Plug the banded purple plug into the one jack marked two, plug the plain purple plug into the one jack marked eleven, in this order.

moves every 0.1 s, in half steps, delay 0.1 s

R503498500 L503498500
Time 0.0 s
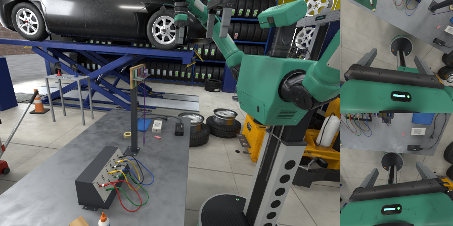C521 R513500503501600500486500599110e565461578 L537494404500600499486501599110e606459344

B504499500
B514498500
B526496500
B536495500
B543494500
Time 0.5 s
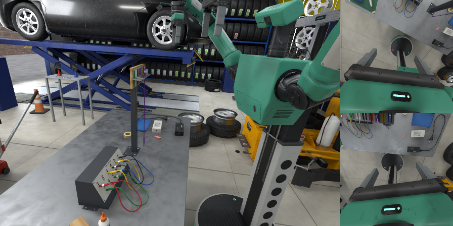C521 R506499502500600500486500599110e559461578 L530493403500600500486500599110e599460344

B546493500
B543493500
B536495499
B526496499
B513498500
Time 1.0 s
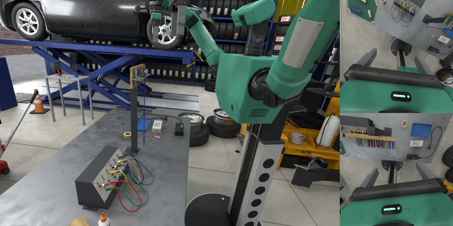C521 R481500503501600500487500599110e536461578 L505494404501600499486501599110e577459344

hold
hold
hold
hold
hold
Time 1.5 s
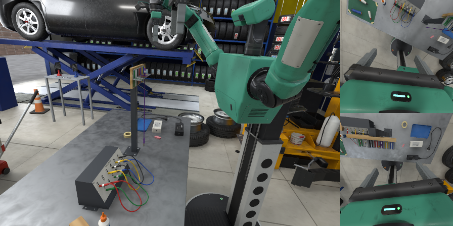C521 R481499503500600500486500599110e533461579 L506493404500600499486501599110e574459344

hold
hold
hold
hold
L501504507500500506460
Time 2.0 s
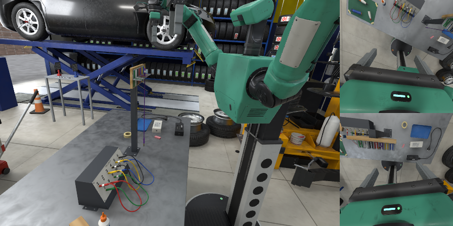C521 R480500503501600500486500599110e533461578 L505494404500600499486501599110e573459344

L494512514500502511460e489512491
L489518527500504520460e485518487
L486526538499504528460e492514488
L486530546501504533464e486518488
L486532549501504535500e482516490
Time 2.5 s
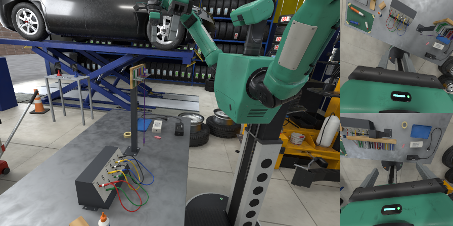C521 R480500503501600500486500599110e532461578 L501499411483598499489499599029e572462342

L482534551499504537500e490506498
L482534553499506537500e494496508
L483534555501506535500e491490514
L483536558501506535500e490484521
L483536558499504537500
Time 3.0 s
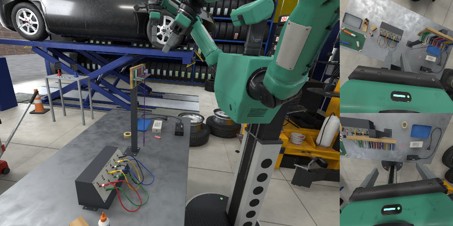C521 R480500503501600500486500599110e532461578 L496509425451587501495496600024e569462343

L482536559499504537500
L482534562499506537500
L483534563499506537500
L484534565499504537500
L486534566499504537500e453474584
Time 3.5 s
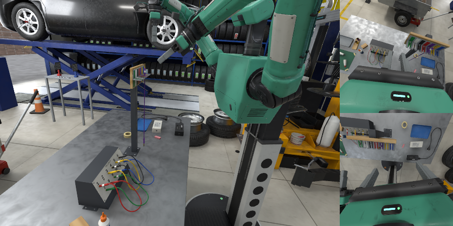C521 R480500503501600500486500599110e532461578 L491520442424565503501497600024e563456355

L486532566499504537500e446480591
L487532568501504535500e435492598
L487530570501506535500e431502604
L487528570501506535500e431512613
L490526570501504538500e434520619
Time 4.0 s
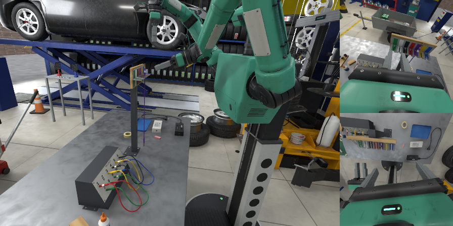C521 R480500503501600500486500599110e532461578 L486529462407536507507498600024e548452381

L491524572502504537500e442528622
L493522568502506534500e451534616
L494520561501504533500e457536605
L499514545501504524500e466536574
L501508527500502514500e474530536
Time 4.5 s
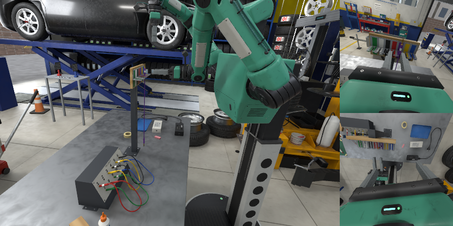C521 R480500504501600500486500599110e533461578 L484536481401505511511500599024e533459414

L501502510500500508500
hold
L503498497
hold
hold
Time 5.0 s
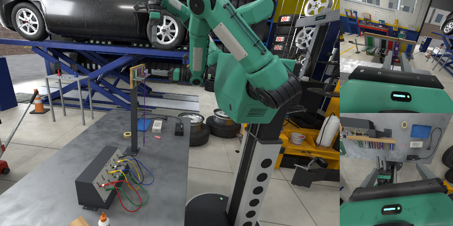C521 R480500503501600500486500599110e532461578 L483536483401500512512500599024e530463420

hold
L504498496
L506496494
L504496496
hold
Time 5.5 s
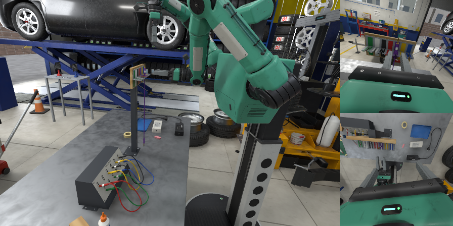C521 R480500503501600500486500599110e533461578 L484536483401500512512500599024e530463420

hold
L496498498
L486496500
L476496501501502499500e482516476
L469496502e471526464
L465496501e477524473
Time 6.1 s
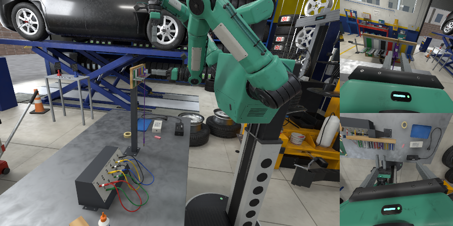C521 R480500503501600500486500599110e532461578 L480536484401500512512500599024e528464417

L467496501e488514487
L474500502e493508496
L480498502
L487498501
L493498498
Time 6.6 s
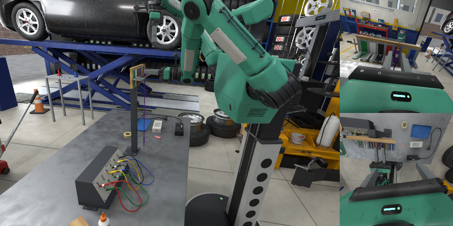C521 R480500503501600500486500599110e533461578 L471536485401500513513500599024e525468413

L499500499
hold
hold
L504498499500500500476
L503498497
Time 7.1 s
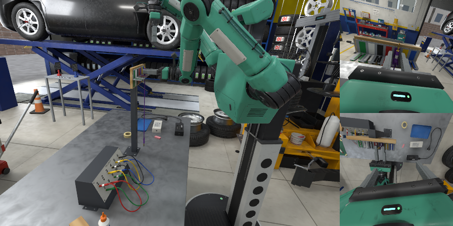C521 R480500503501600500486500599110e533461578 L470536485401500513513500599024e524468413

hold
hold
hold
hold
L509496497
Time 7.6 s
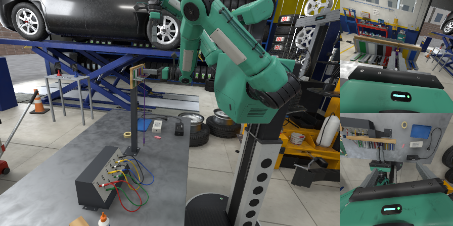C521 R480500503501600500486500599110e533461578 L470536485401500513513500599007e524468413

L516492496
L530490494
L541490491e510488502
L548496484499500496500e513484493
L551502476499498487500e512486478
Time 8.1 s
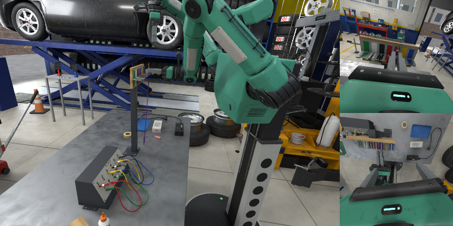C521 R480500503501600500486500599110e533461578 L476535484401501513513500599007e526467413

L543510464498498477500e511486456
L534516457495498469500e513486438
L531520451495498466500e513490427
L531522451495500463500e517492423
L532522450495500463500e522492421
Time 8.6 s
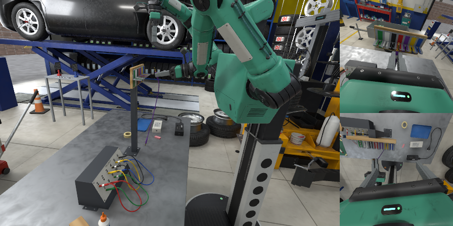C521 R480500503501600500486500599110e532461578 L487539473404527511511501599007e530462400

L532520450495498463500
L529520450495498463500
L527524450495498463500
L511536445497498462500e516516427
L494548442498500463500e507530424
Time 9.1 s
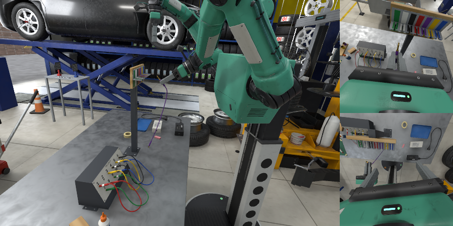C521 R480500503501600500486500599110e533461578 L494546459420559508511502599007e536462379

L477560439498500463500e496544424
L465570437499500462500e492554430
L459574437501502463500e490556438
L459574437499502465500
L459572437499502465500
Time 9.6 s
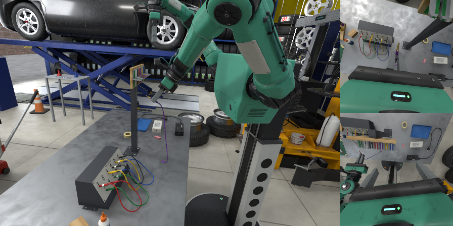C521 R480500503501600500486500599110e533461578 L485565442446584508512498599007e536474359

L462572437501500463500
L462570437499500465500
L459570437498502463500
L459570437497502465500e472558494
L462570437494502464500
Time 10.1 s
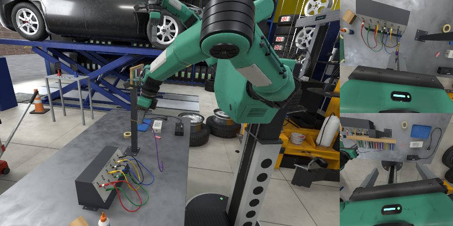C521 R480500503501600500486500599110e533461579 L473585425479597507511495599007e531491349

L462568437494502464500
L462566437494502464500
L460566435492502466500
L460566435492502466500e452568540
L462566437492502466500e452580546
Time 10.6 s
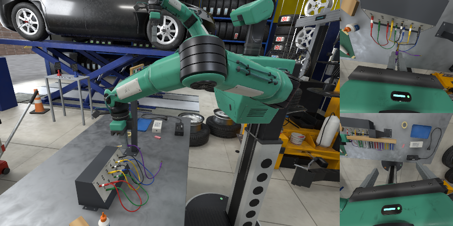C521 R480500503501600500486500599110e533461579 L461604407514599501512497599007e521508352

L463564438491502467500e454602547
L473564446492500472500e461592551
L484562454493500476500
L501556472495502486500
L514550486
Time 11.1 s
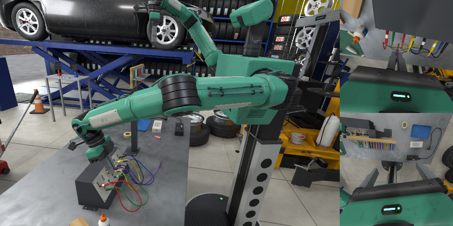C521 R480500503501600500486500599110e533462578 L453623392542591496512499599007e511531364

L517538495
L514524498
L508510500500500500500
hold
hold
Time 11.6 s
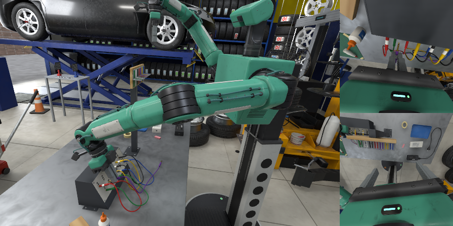C521 R480500503501600500486500599110e533461578 L456631391542591495513500599007e511537364

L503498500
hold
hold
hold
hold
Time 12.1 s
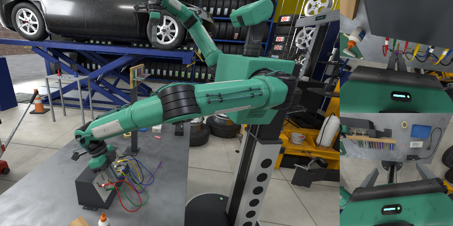C521 R480500503501600500486500599110e533461578 L456631391542591495513500599007e511537364

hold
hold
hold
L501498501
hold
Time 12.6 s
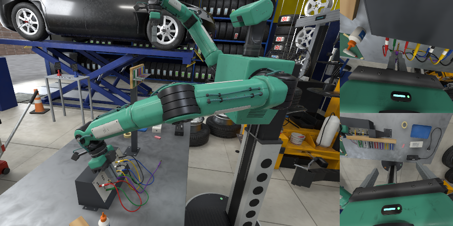C521 R480500503501600500486500599110e533461578 L456631391542591495513500599007e511537364

hold
hold
hold
hold
hold
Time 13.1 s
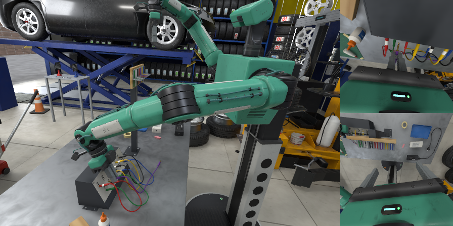C521 R480500503501600500486500599110e533461578 L456631391542591495513500599007e511537364

hold
hold
hold
hold
hold
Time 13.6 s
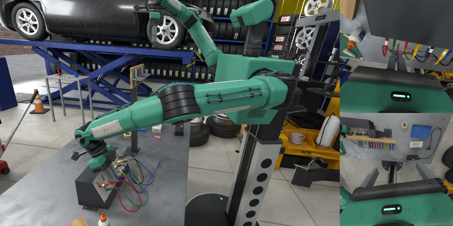C521 R480500503501600500486500599110e533461578 L456631391542591495513500599007e511537364

L497496506500500506500
L493496510503500511500
L491496511502502514500
L491498511501502513500
L496498507501500507500
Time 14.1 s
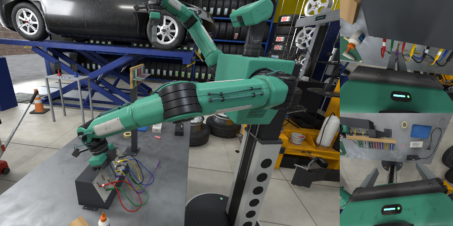C521 R480500503501600500486500599110e533461578 L454630393535594495514500599007e511535363

L500498503501500504500
L501498499
L501498499500500500500
L503498500
hold
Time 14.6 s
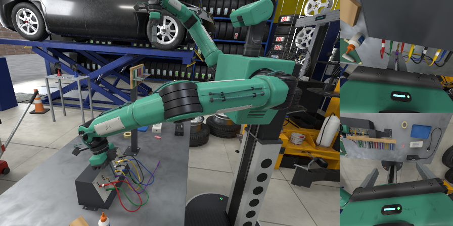C521 R480500503501600500486500599110e533461578 L453630394532595496514500599007e512535362

hold
hold
hold
hold
hold
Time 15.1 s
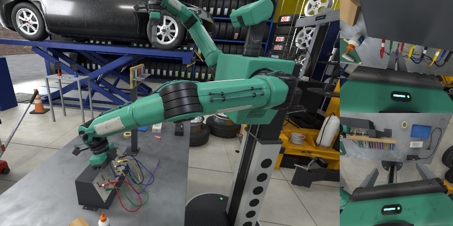C521 R480500503501600500486500599110e533461578 L453630394532595496514500599007e512535362

hold
hold
hold
hold
hold
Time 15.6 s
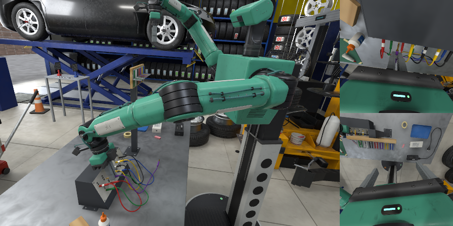C521 R480500503501600500486500599110e533461578 L453630394532595496514500599007e512535362

hold
hold
hold
L501498499
L499500499
L497502500
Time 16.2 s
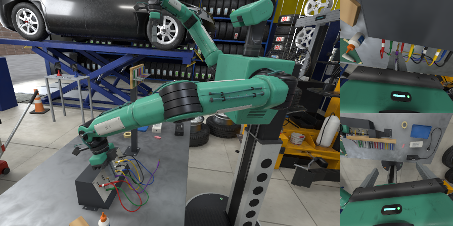C521 R480500503501600500486500599110e533461578 L453630394532595496514500599007e512535362

L494502500499502501500
L494502500
L496502501
L497500500
L497500500
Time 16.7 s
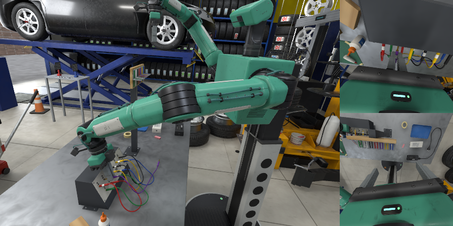C521 R480500503501600500486500599110e533461578 L451631394532595495514500599007e511536364

hold
hold
hold
L500498500
L497500500
L494502500
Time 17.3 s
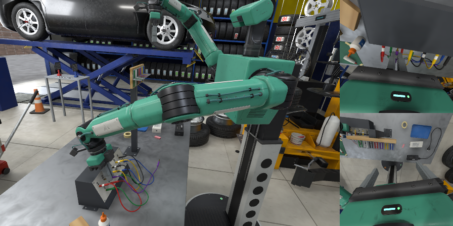C521 R480500503501600500486500599110e533461578 L450632394532595495514500599007e511537365

L492504500
L490506501
L489506500
L492504500
L489506500
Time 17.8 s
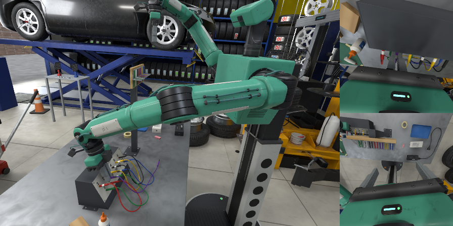C521 R480500503501600500486500599110e533461578 L448633394533594495514500599007e510539367

L486508500
L484508501
L489506500
hold
hold
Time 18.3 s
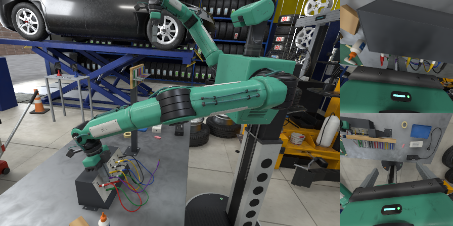C521 R481500503501600500486500599110e533461578 L447633394533594495514500599007e509541370

hold
L497502500
L504498499
hold
L506496500
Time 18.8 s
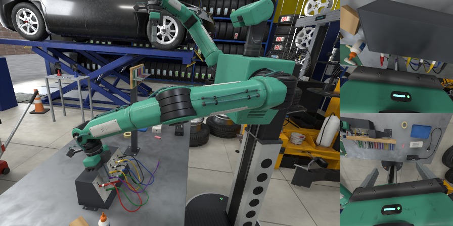C521 R480500503501600500487500599110e533462578 L447633394532594495514500599007e509541369

hold
L506496500501500501500
hold
hold
L503498500
L500500500500500500511
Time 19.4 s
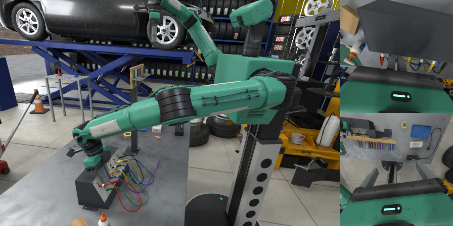C521 R480500503501600500486500599110e533461578 L447633394532595495514500599007e509540368

hold
L501498499e494502511
L500490500e496494510
L499480501
L499462501501500501500
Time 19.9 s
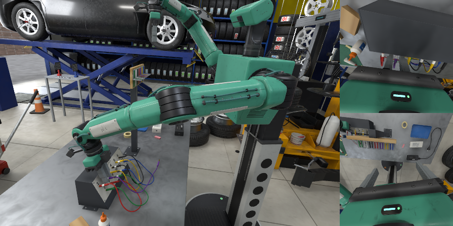C521 R480500503501600500486500599110e533461578 L447633394532595495514500599018e509539369

L500450503501502501506
L505448511504508504500
L514458523510514507500
L525474529514520509500
L533488535517526512500e518482466
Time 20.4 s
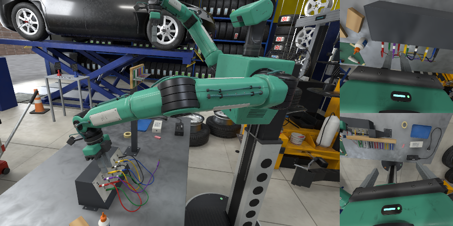C521 R480500503501600500486500599110e533461578 L447622397528596497520497598024e511532364

L534492539517528515500e518480469
L536494540518528513500
L539494541518528513500
L537494539518528513500
L537494539518528513500
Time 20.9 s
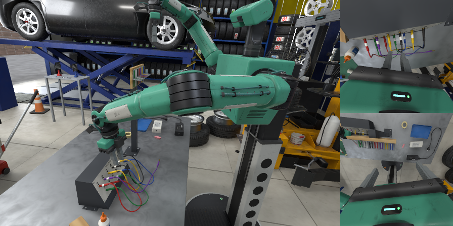C521 R480500503501600500486500599110e533462578 L456620408517598507546486588024e517527354

L537494542519526515500
L537494542519528515500
L539496541518528513500e513504482
L537498542518528513500e513510482
L537504542518528513500e513522482
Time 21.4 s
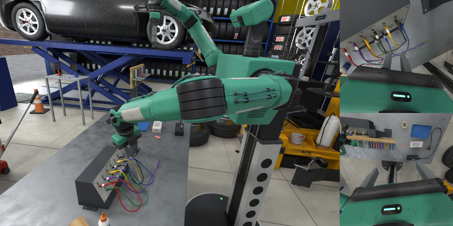C521 R480500503501600500486500599110e533461578 L467619419507597521570480569024e522527346

L536516540518526513500e510530485
Re494506494 L536524540518526513500e509532489
L536528540519528515500e509532489
Re497506494 L536530540519528515500e509540492
L536526540519528515500
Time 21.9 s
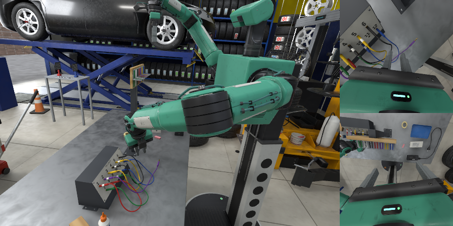C521 R480500503501600500486500599110e533462578 L476624431503593537588480544024e526534341

L537528542517528515500
L539532541517526515500
L537528542519526515500
L537530542519528515500
L537530539518528513500
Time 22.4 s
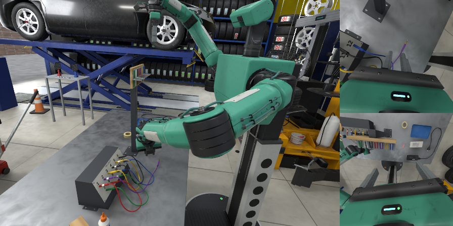C521 R480500503501600500486500599110e533462578 L486632442502585552598488516024e528546340

L536526538518526513500e506542506
L533524535515522513500e507538504
L526518527511518509500e506536506
L518512516508512506500e504526504
L508504509e503514503
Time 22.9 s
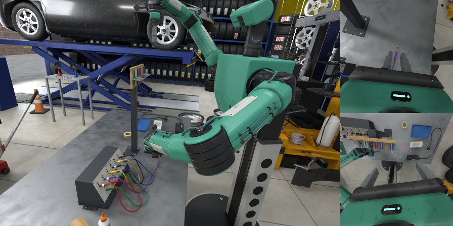C521 R480500503501600500486500599110e533461578 L494639451506577563600498493024e530558341

Le501506501
hold
hold
hold
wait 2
L503512497500502500500
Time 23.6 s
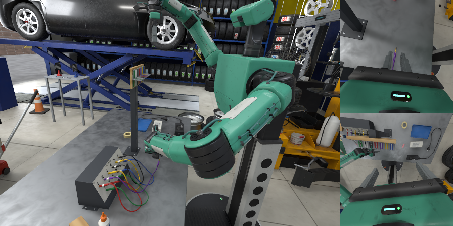C521 R480500503501600500486500599110e533461578 L496640453507576565599500490024e530559341

L502526496
L500542494500502500500
L500552492500502500500
L503548494500502500500e503530511
L502536496e500520511
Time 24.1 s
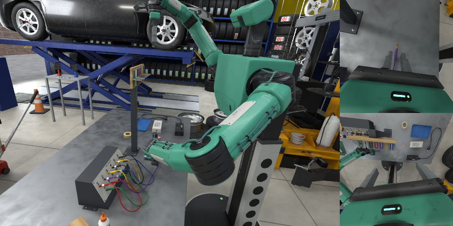C521 R480500503501600500486500599110e533461578 L495650452508576565599500488024e532565343

L500522497
L503510500
L501504501
hold
hold
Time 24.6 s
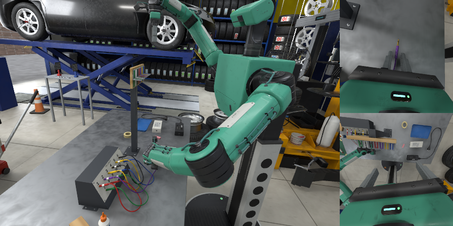C521 R480500503501600500486500599110e533461578 L495654451508575565599500487024e532568344

hold
L501502501
L501500501500500500476
hold
hold
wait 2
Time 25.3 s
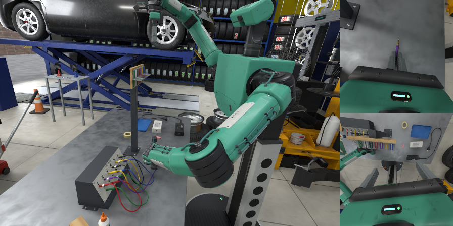C521 R480500503501600500486500599110e533461578 L495654451508575565599500487007e532568344

hold
hold
L504488502
L503476500
L497456497497494500500
L493438493496486498500e492452486
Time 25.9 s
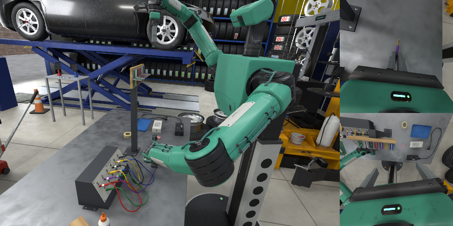C521 R480500503501600500486500599110e533461578 L495651451508576565599500488007e532567344

L486426488493476496500e492434480
L482422484493470493500e493430481
L481422483493466493500
L481426483492466494500
L479440481490464493500
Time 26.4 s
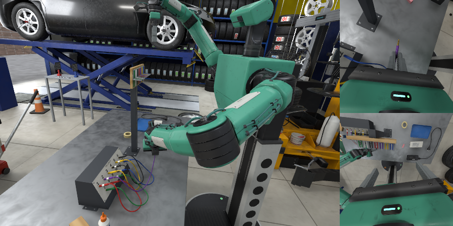C521 R480500503501600500486500599110e533462578 L490631447495580560599495515007e530549338

L479458481490464493500
L481474480490464493500
L481486480490464493500
L481492480492464494500
L481492480492466494500e494490506
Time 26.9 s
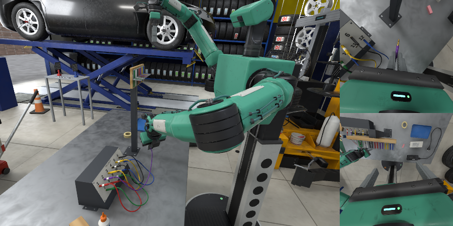C521 R480500503501600500486500599110e533462578 L484622441482586548587491548007e530539337

L482492478490464493500e491488508
L482492478490464493500e491490508
L482492478492464494500
L482492478492464494500
L482492478490466493500
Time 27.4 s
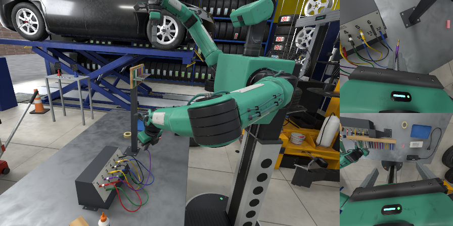C521 R480500503501600500486500599110e533461578 L478621435473591533565492575007e529537338

L482490478490466493500
L483490480490464493500
L483490480490464493500e483490519
L484490477492466494500e484486518
L485494478492466494500
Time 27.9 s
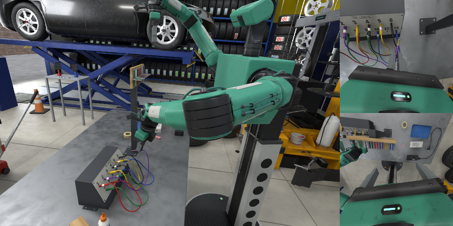C521 R480500503501600500486500599110e533461578 L473618429472595515536495593007e526535341

L486502483492470494500
L485514487493476496500
L485534493496486498500
L485550495497494500500
L486556500
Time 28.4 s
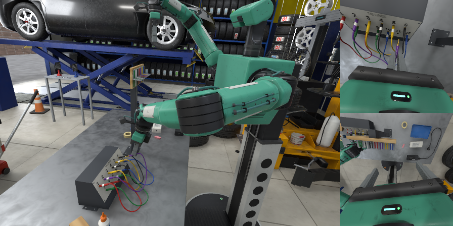C521 R480500503501600500486500599110e533461578 L468624426474596504514500599007e522535346

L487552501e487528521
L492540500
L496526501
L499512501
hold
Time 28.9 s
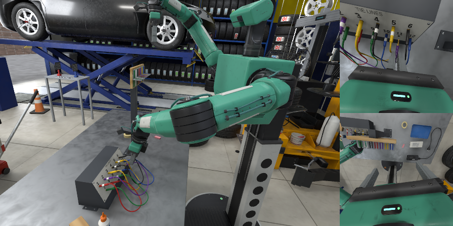C521 R480500503501600500486500599110e533461578 L465635426474596503514501599007e520542349

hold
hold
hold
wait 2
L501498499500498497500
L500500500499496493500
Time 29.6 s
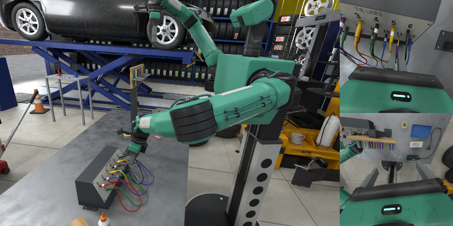C521 R480500503501600500486500599110e533461578 L465635426474596503514500599007e520543350

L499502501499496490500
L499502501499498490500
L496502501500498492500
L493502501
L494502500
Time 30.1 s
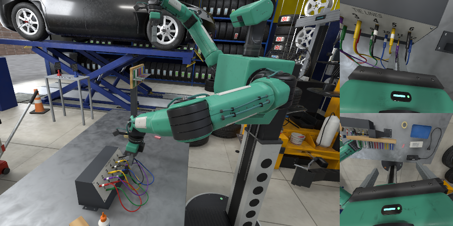C521 R480500503501600500486500599110e533461578 L463636426482598502511500599007e518543352

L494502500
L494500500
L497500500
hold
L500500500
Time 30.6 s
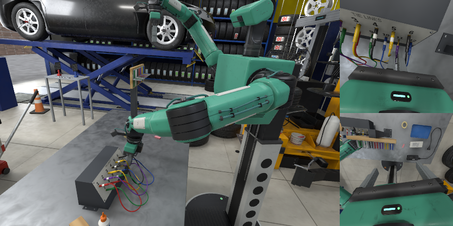C521 R480500503501600500486500599110e533461578 L462637426482598502511500599007e517544353

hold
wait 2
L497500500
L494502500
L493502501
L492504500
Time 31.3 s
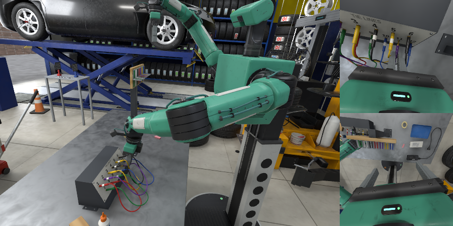C521 R480500503501600500486500599110e533461578 L461637426482598502511500599007e517544354

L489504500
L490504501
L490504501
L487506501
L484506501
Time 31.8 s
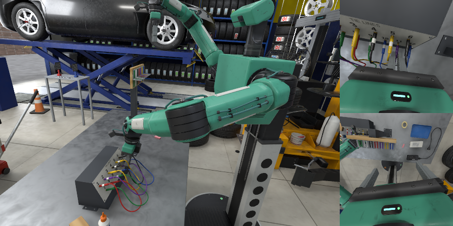C521 R481500503501600500486500599110e533461578 L459638427483598502511500599007e516545355

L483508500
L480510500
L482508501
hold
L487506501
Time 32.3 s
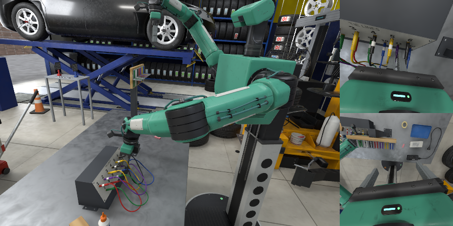C521 R481500503501600500486500599110e533461578 L458639427483598502511500599007e516546356

hold
hold
L494502500e499494501
L503498500
L506498500
L506496500
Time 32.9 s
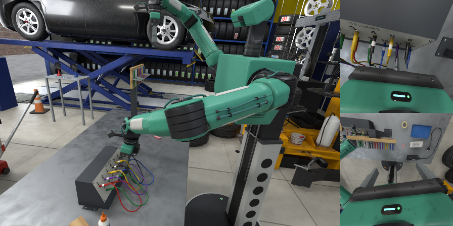C521 R480500503501600500486500599110e532462578 L458639427482598502511500599007e516545356

hold
hold
hold
hold
L503498500
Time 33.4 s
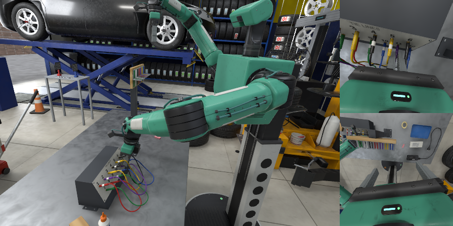C521 R480500503501600500486500599110e533461578 L458639427481598502511500599007e516545356

L500500500499500499510
L500500500499500499506
L501498501
L503492500
L506484500
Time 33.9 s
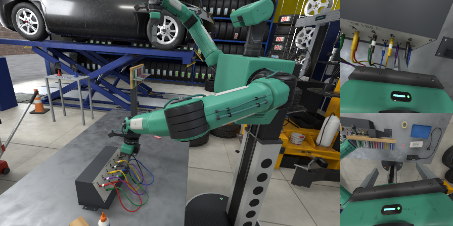C521 R480500503501600500486500599110e533461578 L458639427482598501511501599010e516545356

L510470499
L516450499
L521426499
L524410499500500503530e509448480
L526410498
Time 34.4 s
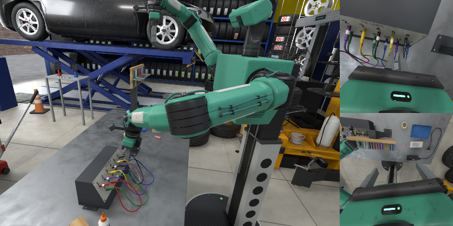C521 R480500503501600500486500599110e533461578 L461628427482598502511501599013e517540353

L524418496
L521424496501500499500
L520432498
L518448499e507472493
L514466500e504480496
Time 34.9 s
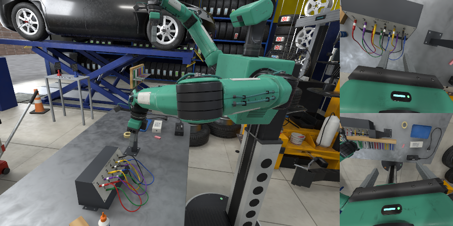C521 R480500503501600500486500599110e533461578 L467607426482598502511500599040e522528347

L508482500e501492499
hold
hold
hold
hold
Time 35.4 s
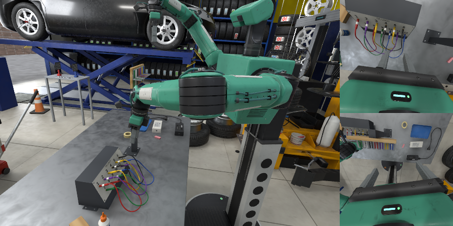C521 R480500503501600500486500599110e533461578 L468604426482598502511500599040e522525346

hold
hold
hold
hold
hold
hold
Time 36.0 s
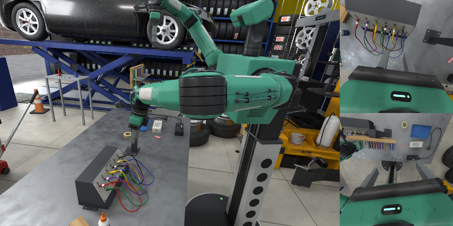C521 R480500503501600500486500599110e533461578 L468604426482598502511500599040e522525346

hold
hold
hold
hold
hold
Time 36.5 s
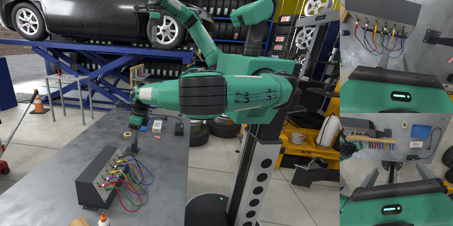C521 R480500503501600500486500599110e533461578 L468604426482598502511500599040e522525346

done
